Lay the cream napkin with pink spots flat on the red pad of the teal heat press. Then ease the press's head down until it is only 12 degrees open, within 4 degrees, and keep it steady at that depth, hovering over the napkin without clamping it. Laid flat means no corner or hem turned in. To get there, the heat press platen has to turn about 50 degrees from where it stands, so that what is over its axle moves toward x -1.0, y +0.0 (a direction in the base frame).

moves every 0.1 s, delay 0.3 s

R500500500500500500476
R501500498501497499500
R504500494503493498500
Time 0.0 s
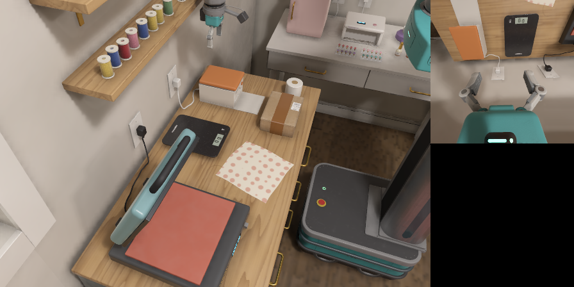C546 R500649499500600499465500406070e525600501

R506499489505488497500
R509499485507484496500
R511498482510479494500
R512497479511475493500
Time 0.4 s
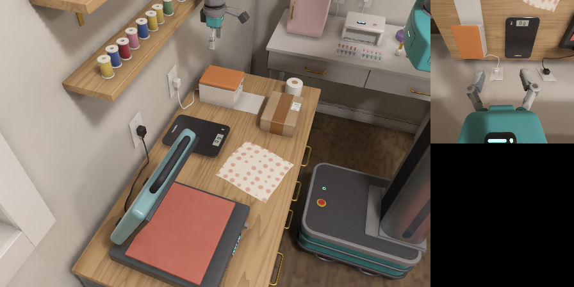C546 R501649497503600504475504403051e526600497

R513495476512472492500
R513494475513471491500
R512492475513472491500
R511491475512472491500
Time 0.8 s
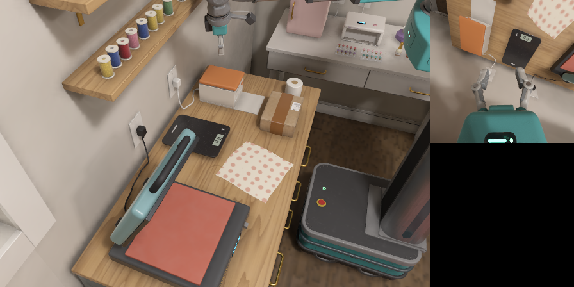C546 R507648488508597522512521403046e528600482

R511490474512472490500
R511489473513472489500
R511488472514473489500
R510487472514473489500
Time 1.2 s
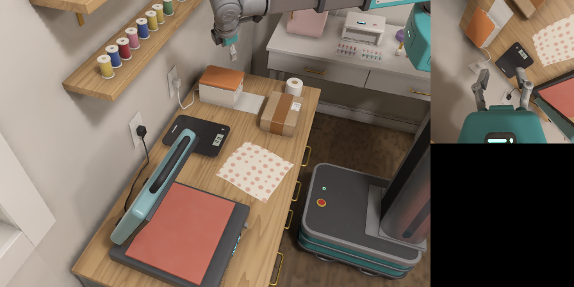C546 R512644476507590543555532423046e532600463

R510486471514473489500
R510484469514474489500
R510483468515474489500
R510482467516474488500
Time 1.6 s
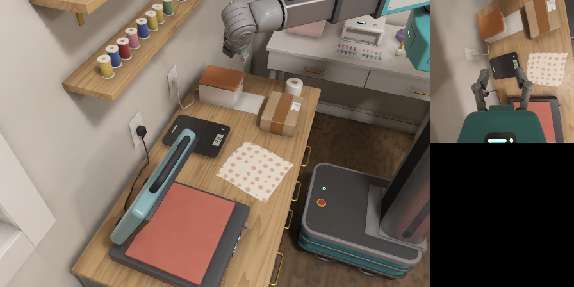C546 R516639464499578562586533460046e540600444

R511482467517476488500
R512482466517477489500
R511483468516479490500
R510485473514483491500
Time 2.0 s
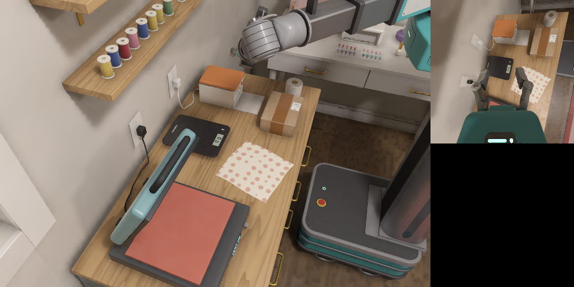C546 R521630447483561577598518507046e549600426

R507487479511487493500
R505491485508491495500
R503495491504495497500
R502498497
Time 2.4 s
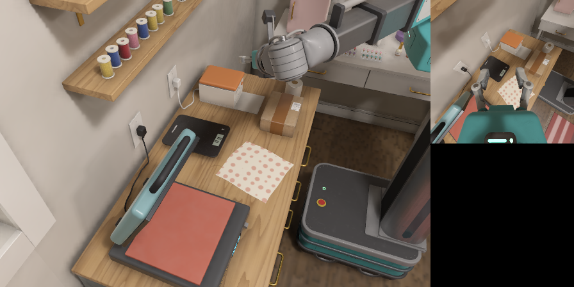C546 R525625437471549582595504531046e559600413

R500499500500500500500
hold
hold
R501500500
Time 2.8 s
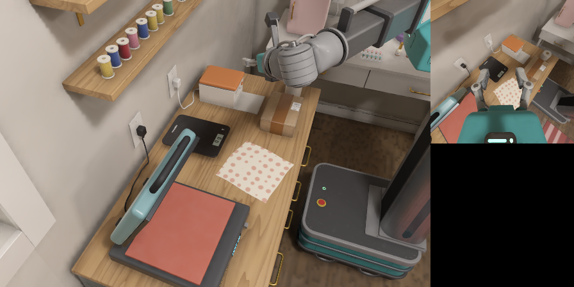C546 R525623434469547583593500536046e560600411

R501503500
R500507500e500507500
R499510500e500511500
R500513500e500513500
R500516500e501517500
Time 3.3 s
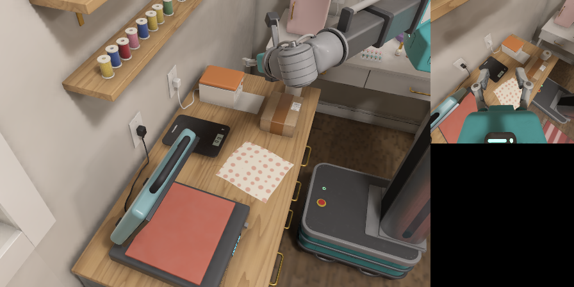C546 R526624434469547583594500535046e560602411

R500519500e501519500
R500522500e500520501
R500525500e500522501
R500528500e500522502
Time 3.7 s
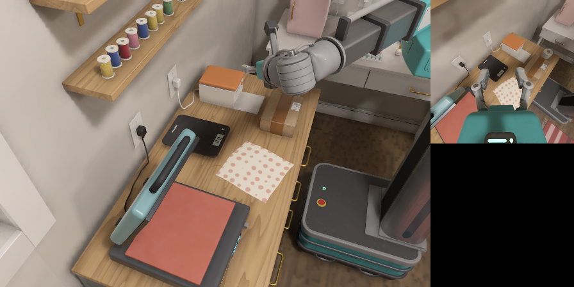C546 R526632434469547583594500535046e560609411

R500527500e500522501
R500525500e501522501
R500525500e501522501
R500526500e501522501
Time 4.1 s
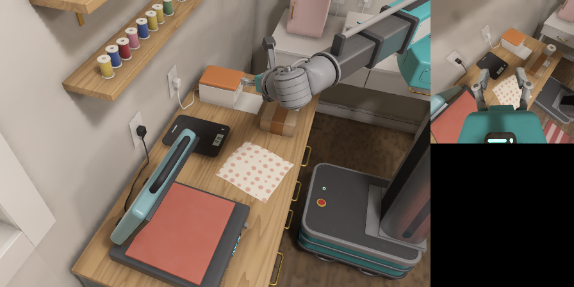C546 R526641434469549582594500535046e560619411

R500525500e501522501
R500524500e501522501
R500524500e501522501
R500525500e501522501
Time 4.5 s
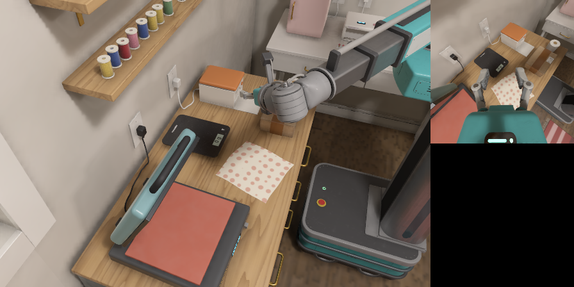C546 R525651434469549582594500535046e560629411

R500525500e501522501
R500525500e501522501
R500525500e501522501
R501526500e501522501
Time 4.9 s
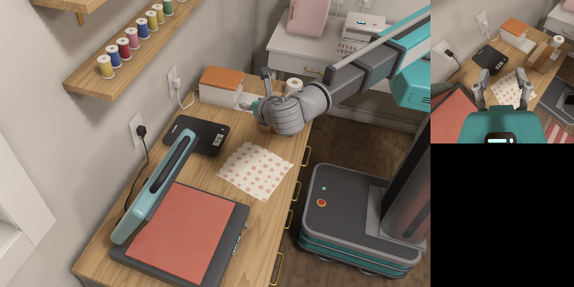C546 R525661434469549582594500535046e560639411

R501524500e501522501
R500524500e501522501
R500525500e500522501
R500526501e500522501
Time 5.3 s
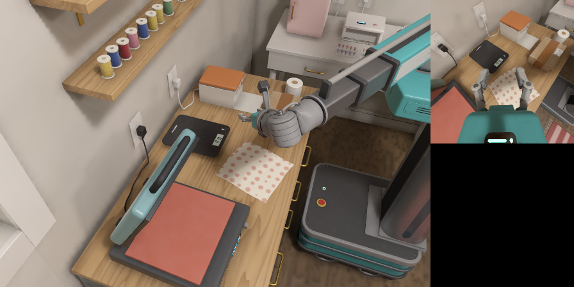C546 R526671434469549582594500535046e560649411

R500526500e500522501
R500526500e500522500
R500525500e500522500
R500525500e500522500
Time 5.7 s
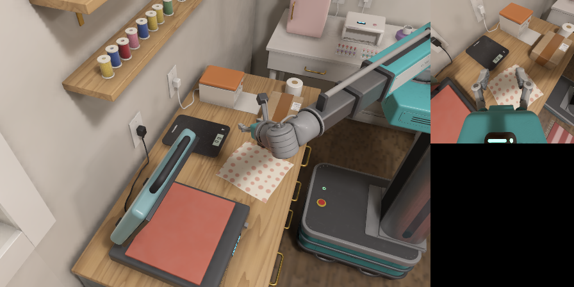C546 R526682435469549582594500535046e560659411

R500525500e500522500
R500524500e501522500
R500524500e501522500
R500525500e500522500
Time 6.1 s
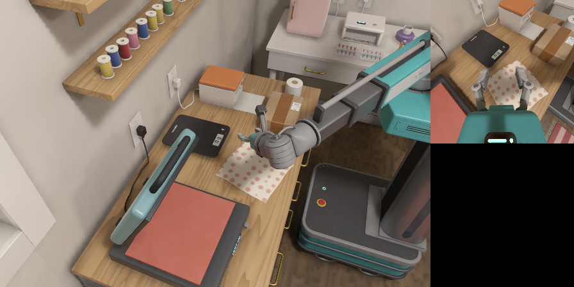C546 R526691434469549582594500535046e560669411

R500525500e500522501
R500525500e501522500
R500525500e501522500
R500525500e500522501
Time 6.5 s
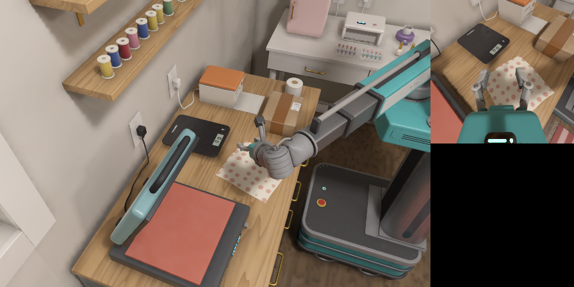C546 R526701434469548582594500535046e560679411

R500525500e501522500
R500525500e501522500
R500523500e501522500
R500520500e501522499
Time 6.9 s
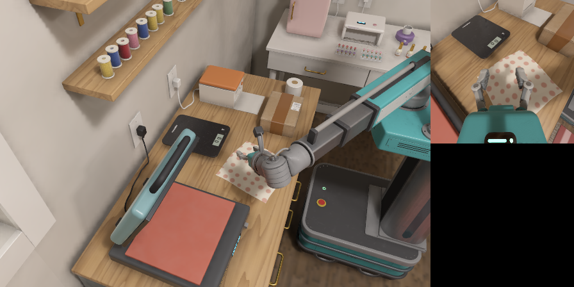C546 R526712434469549582594500535046e560689411

R500516500e501519499
R500512500e501513500
R500507500e501508500
R500504500e501505500
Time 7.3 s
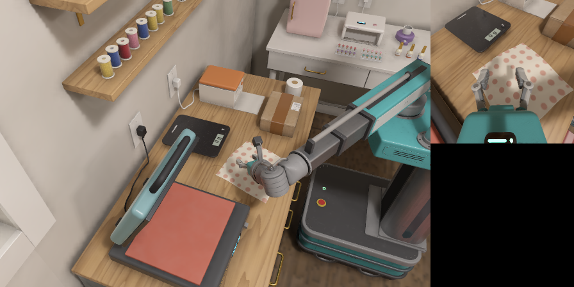C546 R525721434469547583594500535046e560698411

hold
hold
R494502501498499500500
R487505502497499499500
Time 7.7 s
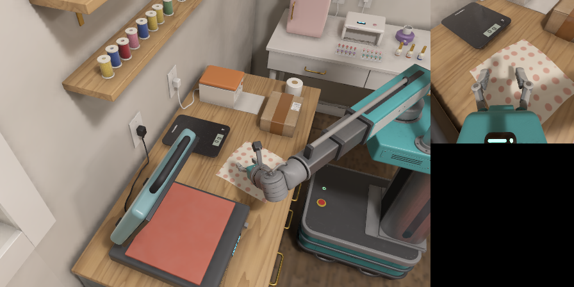C546 R525723434469547583594500535046e560700411

R481508502495499498500
R476511502493499497500
R475512503493499497500
R477512502493499497500
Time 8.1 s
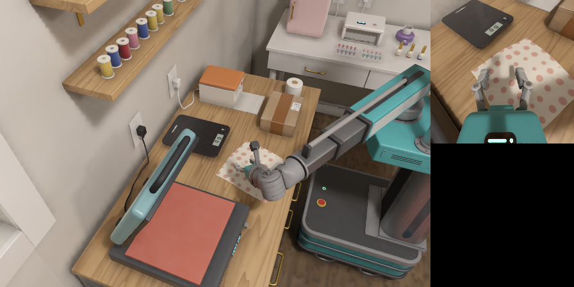C546 R522725435469550581593500536046e556700412

R484510502493499498500
R490507501495500498500
R495503500497500499500
R498501500
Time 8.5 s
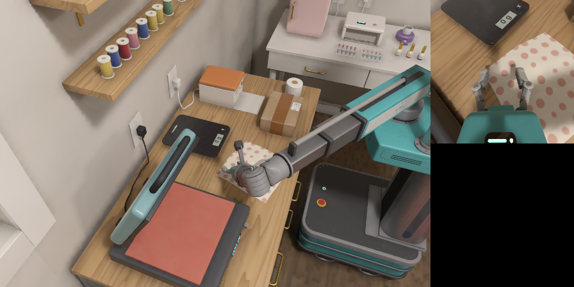C546 R511730436470561574593500538046e546700415

hold
hold
hold
hold
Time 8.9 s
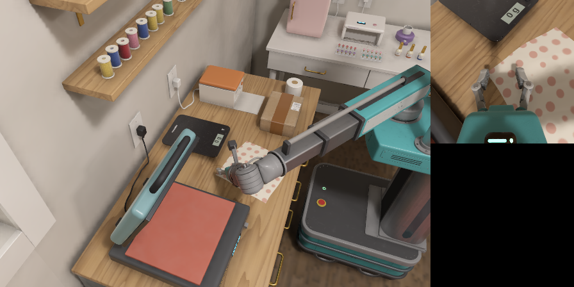C546 R510731436470563572593500538046e545700416

R500500500
R500501500
R500502500
R500503500
R500504500
R500504500
R500504500
R500504500
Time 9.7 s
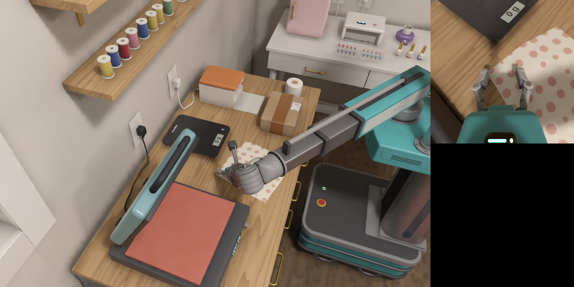C546 R510732436470563572593500538046e545702416

R500504500
R500505500
R500505500
R500505500
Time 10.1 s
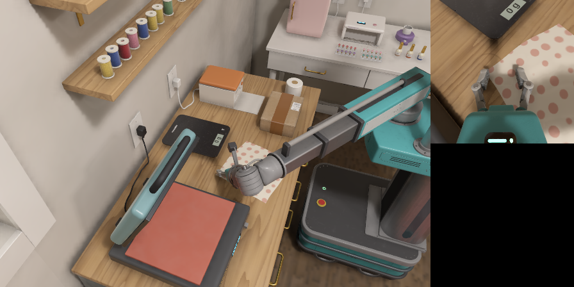C546 R510734436470563572593500538046e545704416

R500504500
R500504500
R500504500
R499500500e500499500
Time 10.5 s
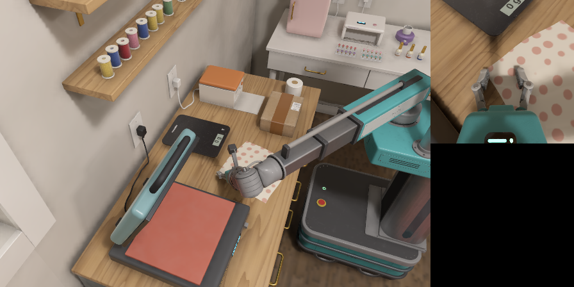C546 R510736436470563572593500538046e545706416

hold
hold
hold
R500500500
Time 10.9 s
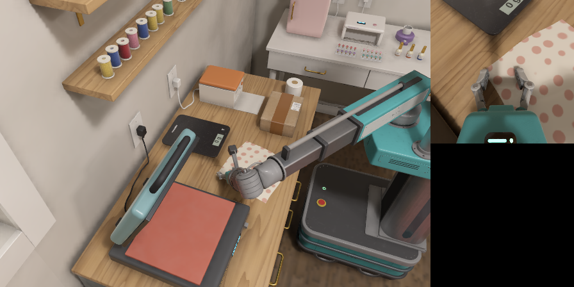C546 R509736436471562572593500538046e545706416

R500500500500500500490
R500500500500500500490
R500500500500500500490
R500500500500500500490
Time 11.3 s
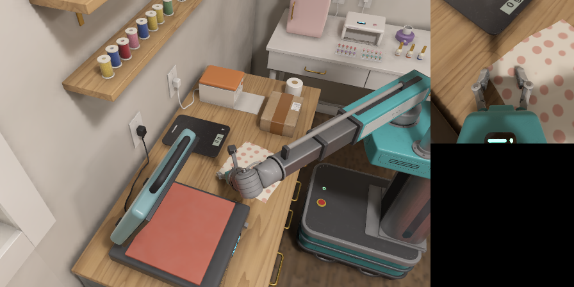C546 R510736436471563572593500538045e545706416

R499500500500500500490
R499500500500500500490
R499501500500500500490
R500501500499500500490
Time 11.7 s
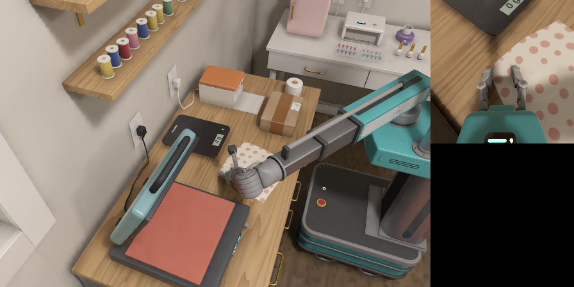C546 R510736436471562573593500537028e545706416

R500501500499500500490
R499501500499499500493
R499501500500499500494
hold
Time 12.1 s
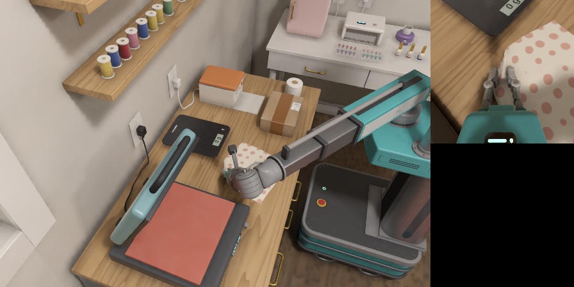C546 R510736436471562573593500537011e545706416

hold
R500499500
R500493500e499493501
R500486501e499485501
R500481501e499481501
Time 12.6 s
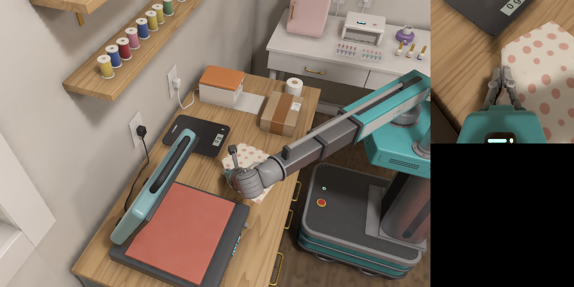C546 R510736436470562573592500538002e545706416

R500484500e499483500
R500491500e499491500
hold
hold
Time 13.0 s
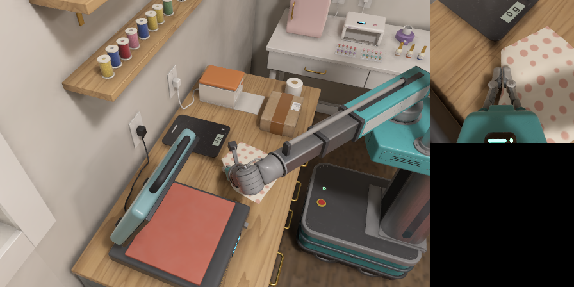C546 R510730436470562573592500538002e545699416

hold
R500499495500497500500
R500498490501493500500
R501495486503490502500
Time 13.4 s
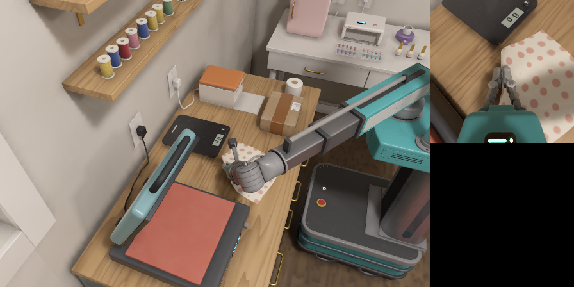C546 R510729436470562572592500539002e545699416

R501491484505487503500
R501488481507485504500
R501486480508485505500
R501484479508485507500
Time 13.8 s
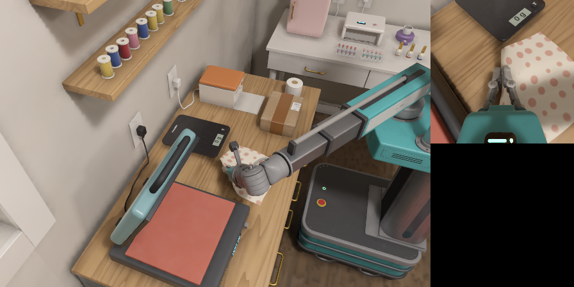C546 R510726430456557570584500554002e551699412

R500483479508485507500
R500486477506484506500
R500489474504483505500
R499493471502482503500
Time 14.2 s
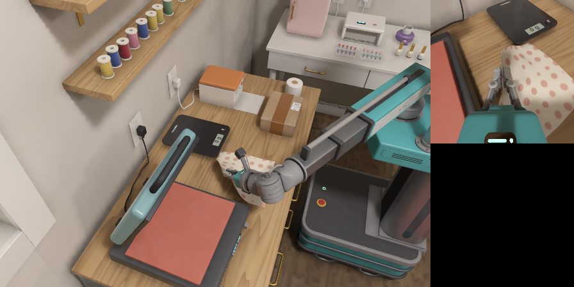C546 R510720420436543563570500571002e559699407

R498497468501482501500
R497499464500482500500
R496500460499482500500
R493500457499483500500
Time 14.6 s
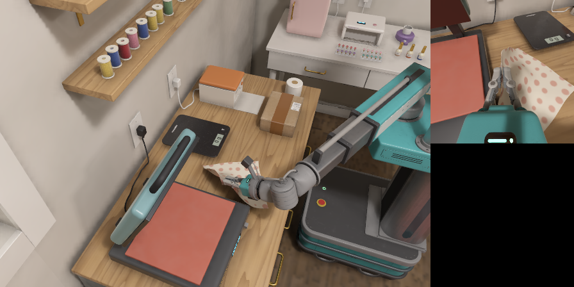C546 R509718407420539545549500587002e566699403

R491500455500486500500
R490500455500489500500
R488500455500492500500
R486500457500495500500
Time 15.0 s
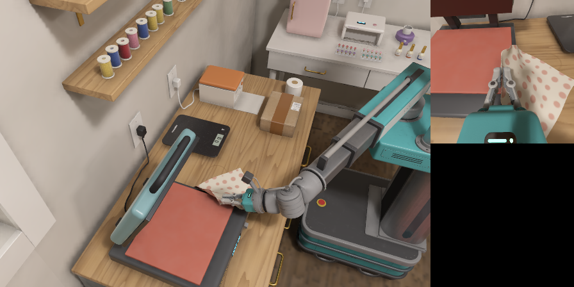C546 R506718388412539526528500596002e567699396

R483500457
R480499460500500500500
R477500461500503500500
R474500465500507500500
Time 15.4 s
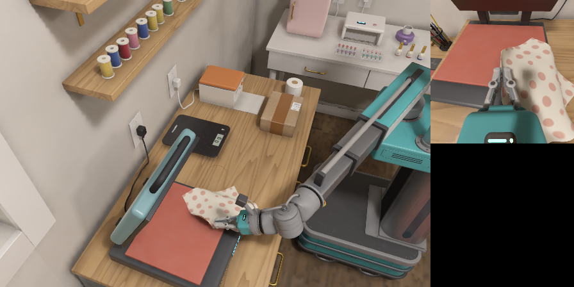C546 R500718371410539520522500598002e561699381

R470500468499510500500
R466500472499513500500
R463499478500516500500
R464499485500517500500
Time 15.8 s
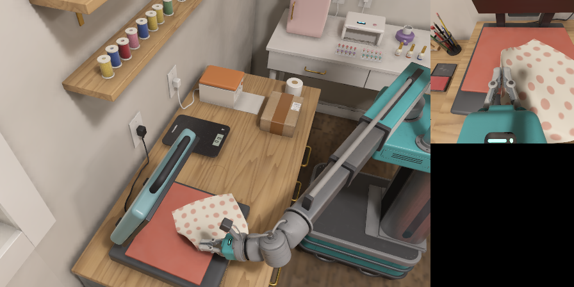C546 R487718354413539531534501594002e548699361

R467499491500516500500
R471499495500515500500
R474499498500514500500
R476500501500513500500
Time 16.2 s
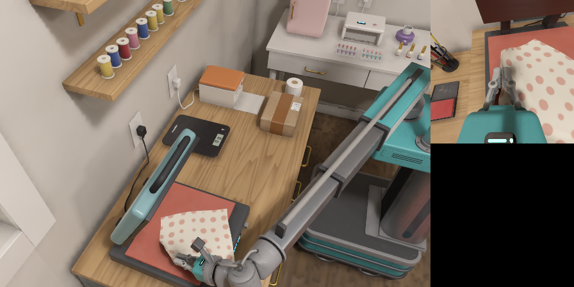C546 R472718348423539551555500583002e528699344

R478500502500512500500
R481500502500511500500
R483499502500510500500
R484499503500508500500
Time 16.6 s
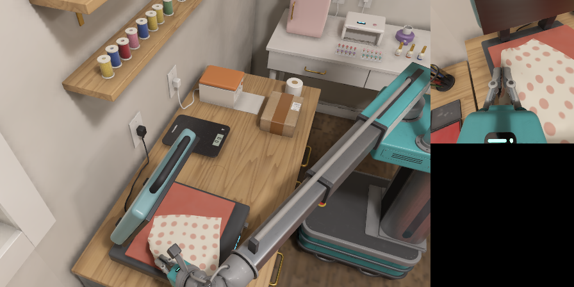C546 R461718349435539565570500571002e512699337

R484499504500506500500
R485500505500502500500
R487501504499498499500
R494504503498498498500
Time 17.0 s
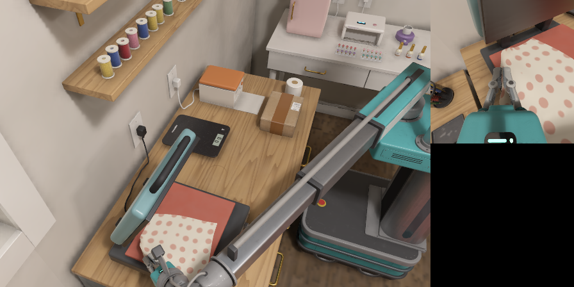C546 R454718350442539572578500563002e501699334

R501506502497501497500
R504506503497503497500
R504505504497504498500
R505504504497504498500
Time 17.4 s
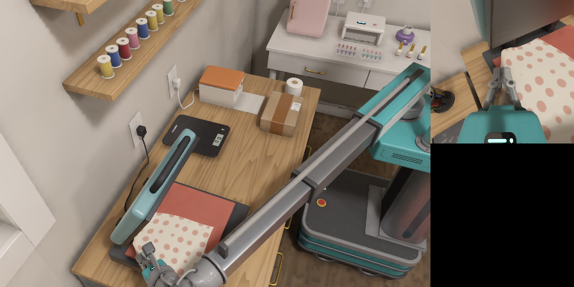C546 R452719351442542570577500564002e498699336

R505503504498504498500
R503502503
R501500501499501500500
hold
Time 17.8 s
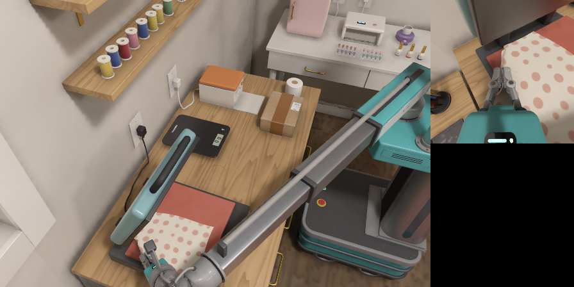C546 R454721353448546572581500559002e498699336

hold
hold
R500500500500500500538
hold
hold
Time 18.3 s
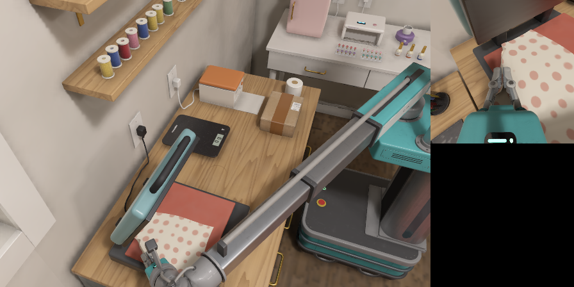C546 R455721353448547572581500558002e498699336

hold
hold
hold
hold
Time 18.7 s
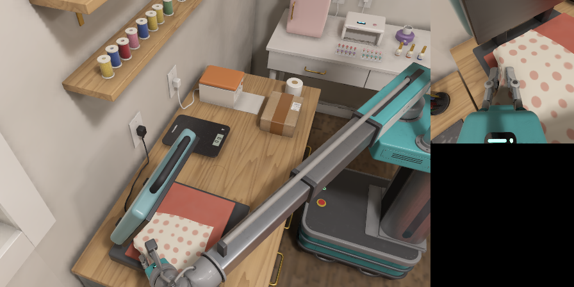C546 R455721353448547572581500558025e498699336

hold
hold
hold
R500499500
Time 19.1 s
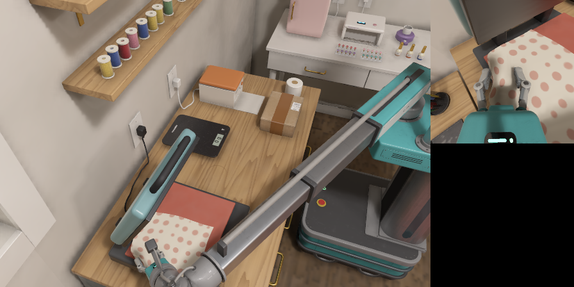C546 R455721353448547572581500558040e498699336

R501496500502500501500
R503493501503500502500
R508491503504498503500
R513489506505495504500
R517491508505490504500
R519494509503486503500
R522496511502484502500
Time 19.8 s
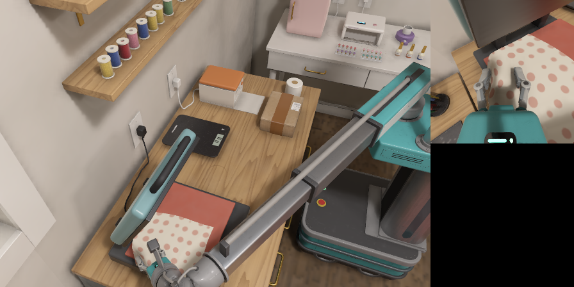C546 R458718354444540572579500561040e503698338

R525496513501483501500
R529497515501482501500
R534498517500482501500
R539498520500484500500
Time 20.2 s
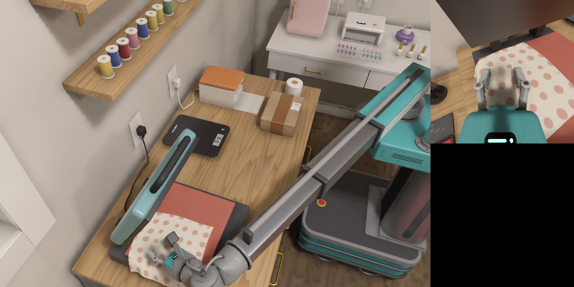C546 R467716359427535559563500578040e520699349

R542499522500486500500
R538500520500491500500
R532501516500495500500
R524501511
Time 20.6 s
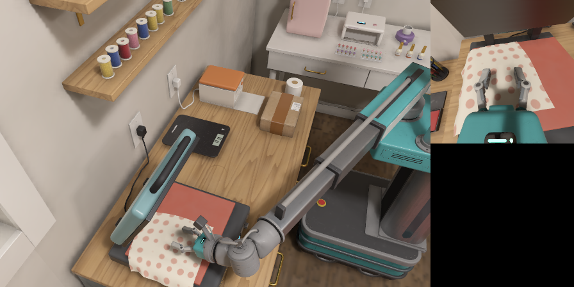C546 R484715367415535540542500591040e542698367

R516501508500499500500
R508501504
hold
hold
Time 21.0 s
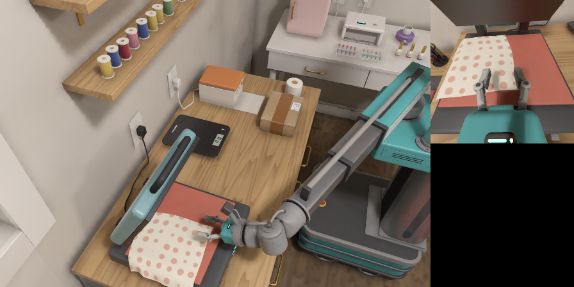C546 R495715373413535535538500593040e554698375

hold
R491500501
R482501502
R472502503499500498500
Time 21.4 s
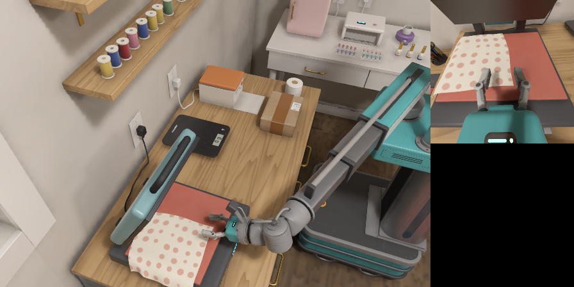C546 R495716373413535535538500593040e555698375

R467504504499500497500
R464508504498500495500
R465513504497500493500
R475514503497500492500
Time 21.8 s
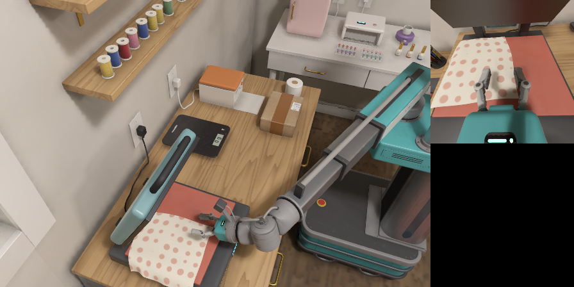C546 R484716374414538535538500593040e544698376

R485514502497500492500
R494510500497500494500
R498507501498500496500
R503503505499501497500
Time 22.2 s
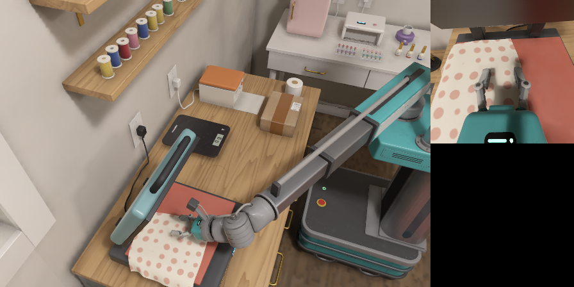C546 R473723376420550533538500593040e531698377

R507501510500503499500
R509500514500504500500
R511500516500505500500
R511500518500505500500
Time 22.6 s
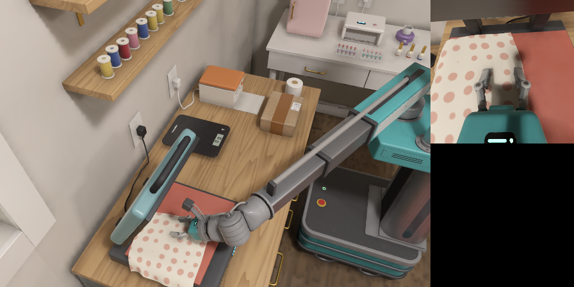C546 R474724378422552534540500592040e531698379

R511500518500504500500
R510500518500503500500
R510500517500503500500
R508500515500503500500
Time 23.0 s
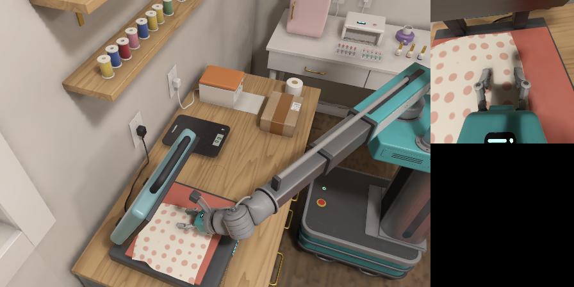C546 R479724386425553539546500589040e535698383

R506499511
R503497506501501501500
R502495501502501503500
R502492498502500505500
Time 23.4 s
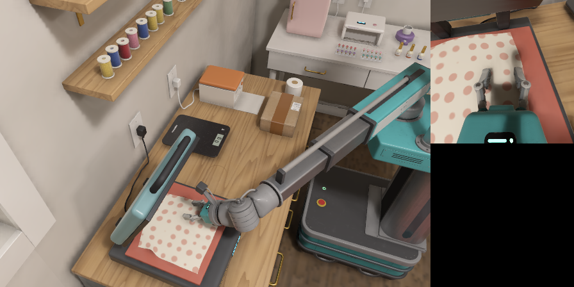C546 R482724392426552542549500587040e538698388

R503489495503499506500
R508487489504497507500
R512487482504494507500
R517488476503493506500
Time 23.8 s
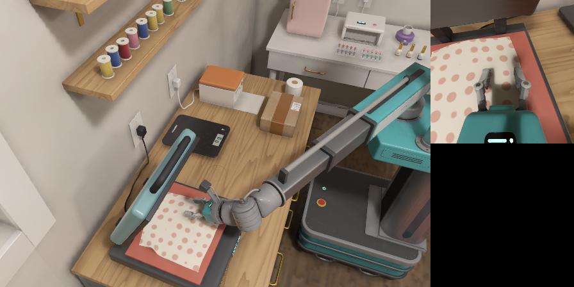C546 R484720390422545543549500587040e540698387

R519491472502493505500
R518495473501495503500
R515497477501497501500
R510498484
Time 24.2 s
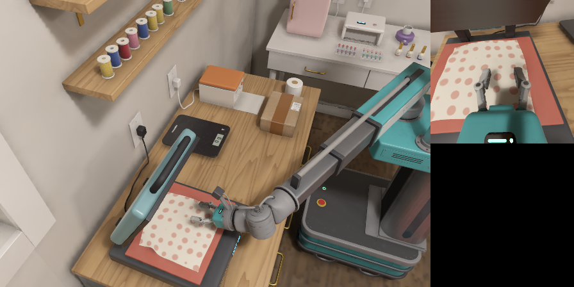C546 R491716379414536537540500592040e549698381

R507499488500499501500
R504500494
R501500498500500500500
hold
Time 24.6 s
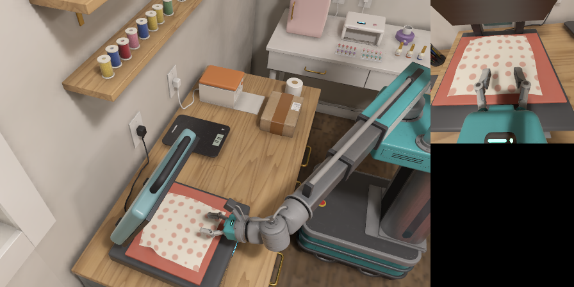C546 R495715373413534535538500593040e555698375

hold
hold
R500497501e500496501
R500492500e500491501
R500486500e500486500
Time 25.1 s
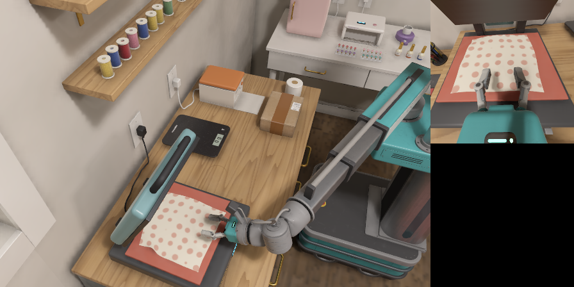C546 R495715373413534535538500593040e555699374

R500481500e500482500
R501476500e501479500
R501472500e501478500
R500471500e501478500
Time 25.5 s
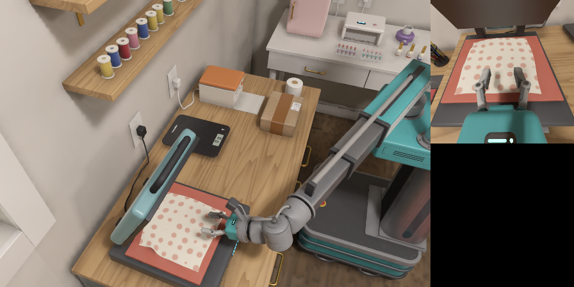C546 R495709373413535535538500593040e555693375

R499474500e500478500
R500475500e500478500
R500475500e500478500
R500475500e500478500
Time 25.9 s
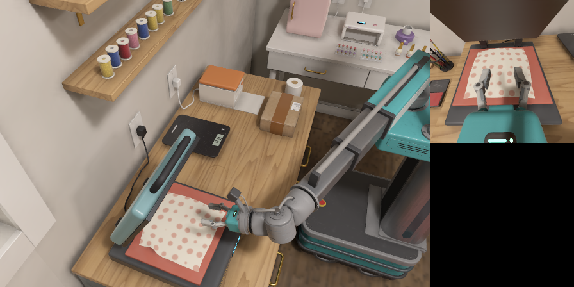C546 R495699373413533536538500593040e555683374

R500474500e500478500
R500474501e500478500
R500475500e500478500
R500475500e500478500
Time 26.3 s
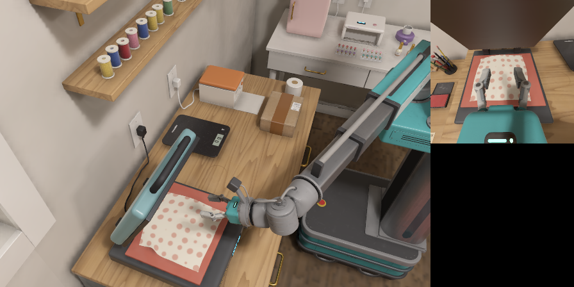C546 R495689373413533536538500593040e555673374

R500474500e500478500
R500475500e500478500
R500476500e500478500
R500475500e500478500
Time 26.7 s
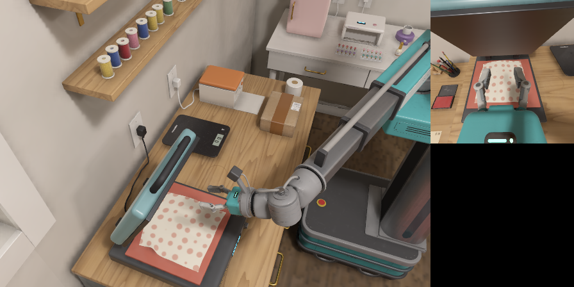C546 R495678373413533536538500593040e555663374

R500475501e500478500
R500479500e500478501
R500485500e499482500
R500492500e500490500
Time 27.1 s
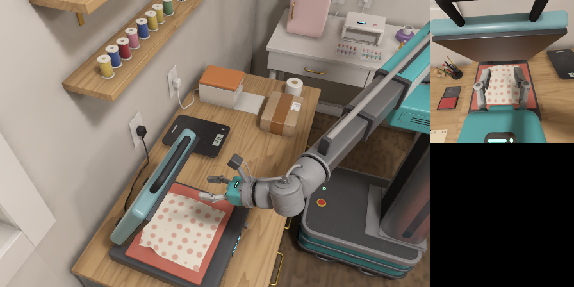C546 R495669373413533536538500593040e555653375

hold
R500500500
hold
hold
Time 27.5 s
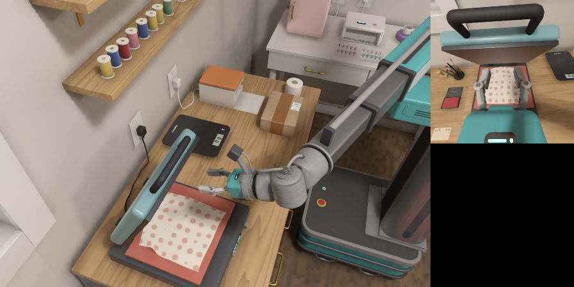C546 R495665373413535535538500593040e555648375

R500495500501500503460
R499489500502500506500
R499484500503500509500
R499479500505500512500
R498474501506500514500
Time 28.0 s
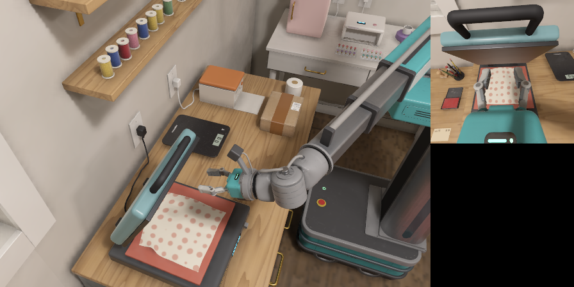C546 R495663373412530536538500593036e555648374

R496470501506500516500
R493468501507500517500
R488468502507500517500
R476473506506500515500
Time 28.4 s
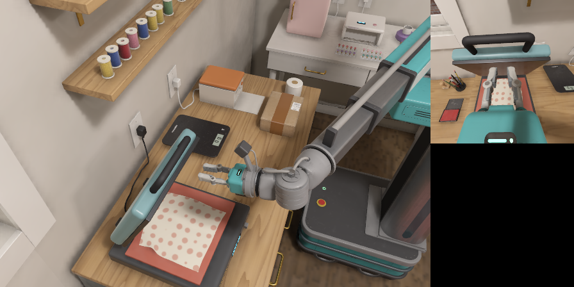C546 R494654373408512537538500593008e556648374

R464480511504500511500
R459491514
R463500514500500500500
R476506509499500496500
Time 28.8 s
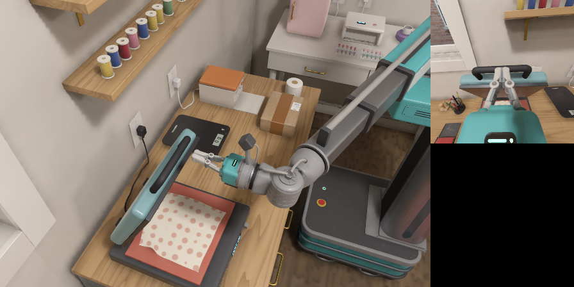C546 R487643375408488538538500593000e547648376

R490510504498500494500
R501510500498500494500
R506509498498500495500
R511510496497500494500
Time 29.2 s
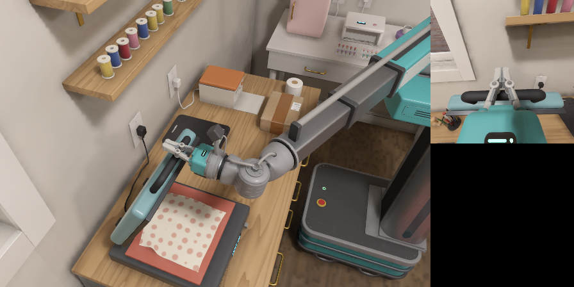C546 R473643380408490538538500593000e537648379

R516512494497500493500
R519514492497500492500
R520516492497500491500
R519517492496500491500
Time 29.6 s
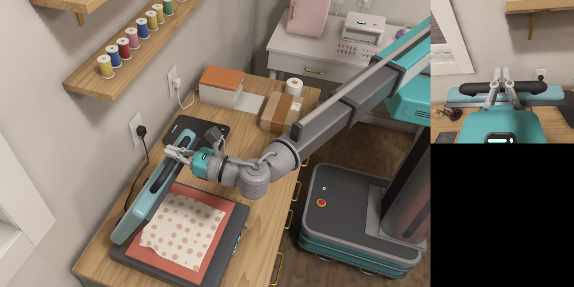C546 R478648378407500538538500593000e541648378

R518517493496500491500
R516517494496500490500
R515517494496500490500
R514517494496500491500
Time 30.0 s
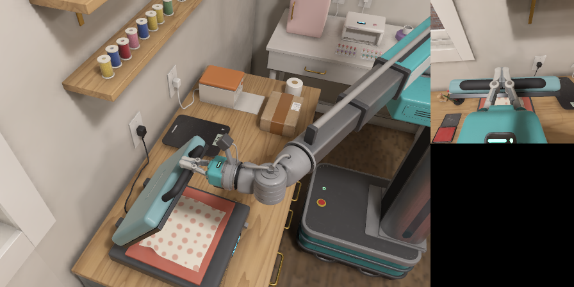C546 R486655375408514537538500593000e548648375

R513518495496500491500
R512518495497500491500
R512517495497500491500
R511515495496500491500
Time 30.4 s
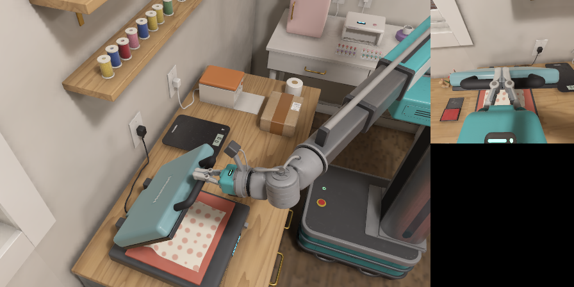C546 R492661372411526536538501593000e553648374

R510515496496500491500
R510515496496500490500
R510515496496500490500
R509515496497500491500
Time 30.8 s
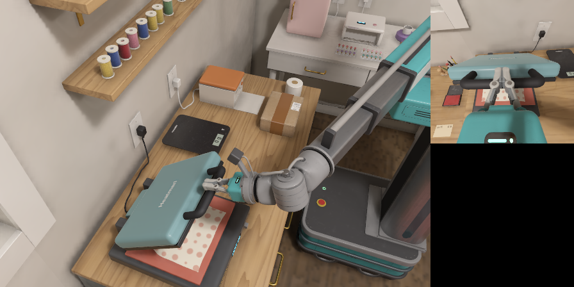C546 R498668370416542534538500593000e556648373

R509515497497500491500
R508514497496500491500
R507513497496500491500
R506513498496500491500
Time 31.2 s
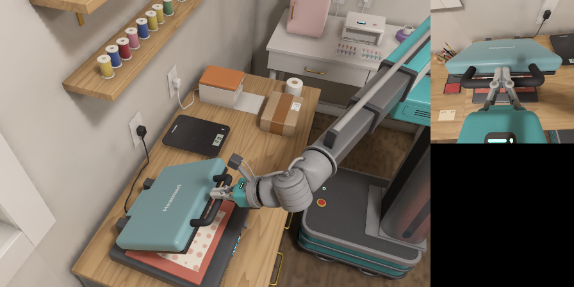C546 R502675368422554532538500593000e556648372

R506513498497500491500
R505512498497500491500
R505511498496500491500
R505511498496500491500
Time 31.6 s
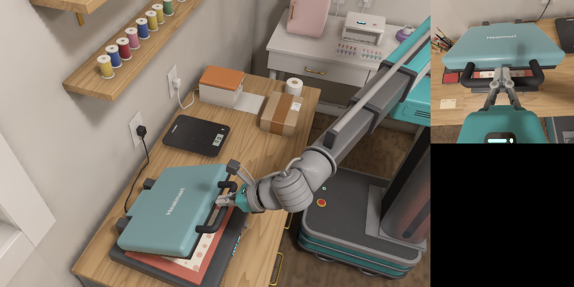C546 R504680367429565528538500593000e556648373

R504511498497500491500
R503509498497500493500
R502507499498500494500
R502504500
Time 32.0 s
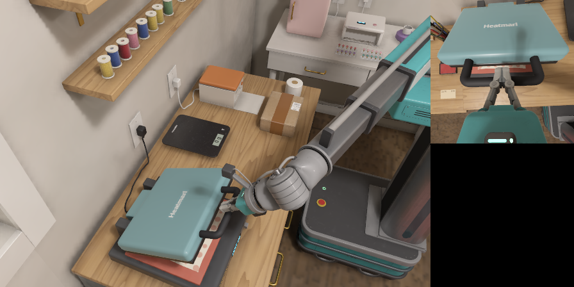C546 R507685366440576524538500593000e553648374

hold
hold
R500501500
R500505500e500505500
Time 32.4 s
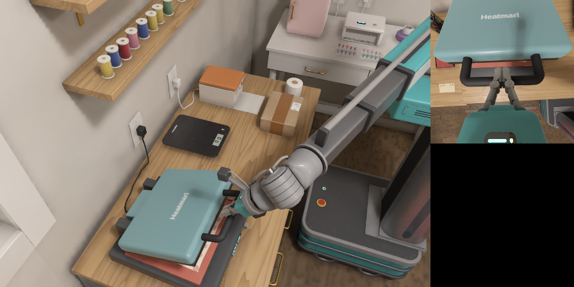C546 R507687366444580523538500593000e552648374

R500513500e500512500
R500521500e499519500
R500526500e498522501
R500527500e498522501
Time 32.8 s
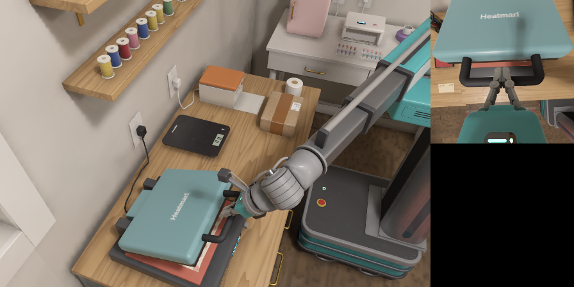C546 R507691366444580523538500593000e552651374

R500527500e498522501
R500524499500500501500e500522500
R500517499e502518499
hold
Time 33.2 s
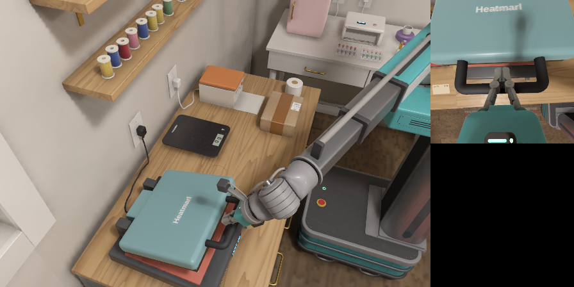C546 R507701366445581522538500593000e551661374

hold
hold
hold
R501497500501501502540
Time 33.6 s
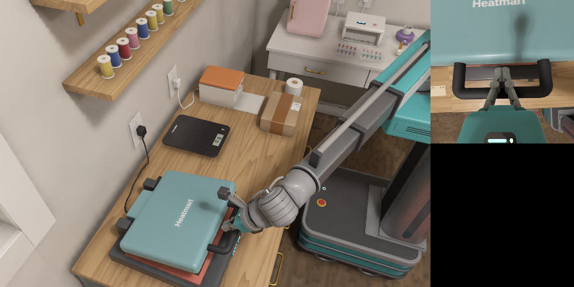C546 R507705366444580523538500593000e552666374

R502494500502501505540
R504492499502500507540
R506489498503500509540
R510485496505500512540
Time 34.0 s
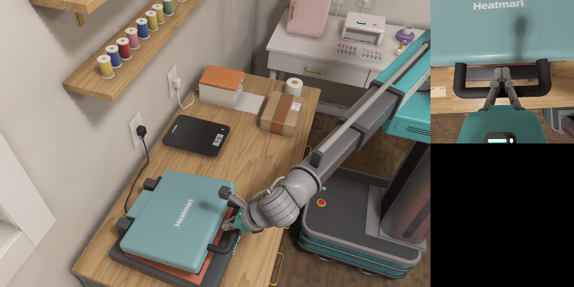C546 R508703366442578524538500592002e553665373

R516482493506500513540
R524482490505500513540
R532483487504500512535
R537487486503500509500
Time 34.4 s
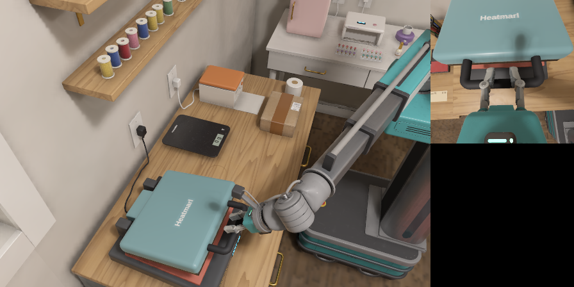C546 R512697364430565529538500592035e562665370

R537491486503500505500
R532495487502500503500
R526498489
R519500492
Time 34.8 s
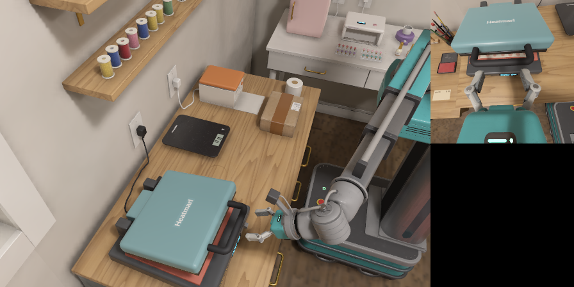C546 R527692358422554532538500592068e579665364

R514500495
R507500498
hold
hold
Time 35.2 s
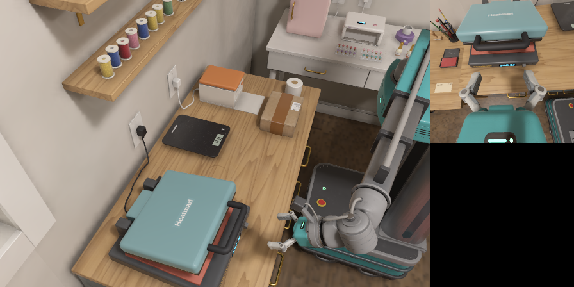C546 R536691354421553532538500592069e588665361

hold
hold
hold
hold
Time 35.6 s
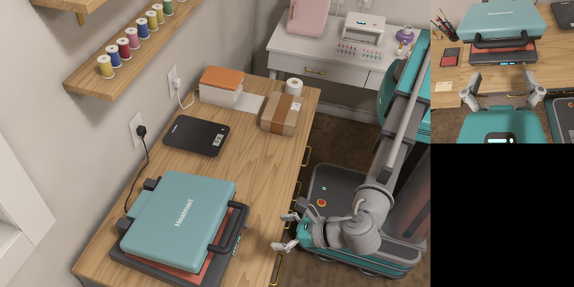C546 R537691354422553532538500592069e588665360

hold
hold
hold
hold
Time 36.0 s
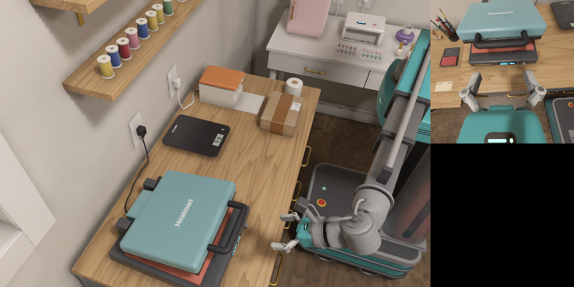C546 R537691354422553532538500592069e588665360

done
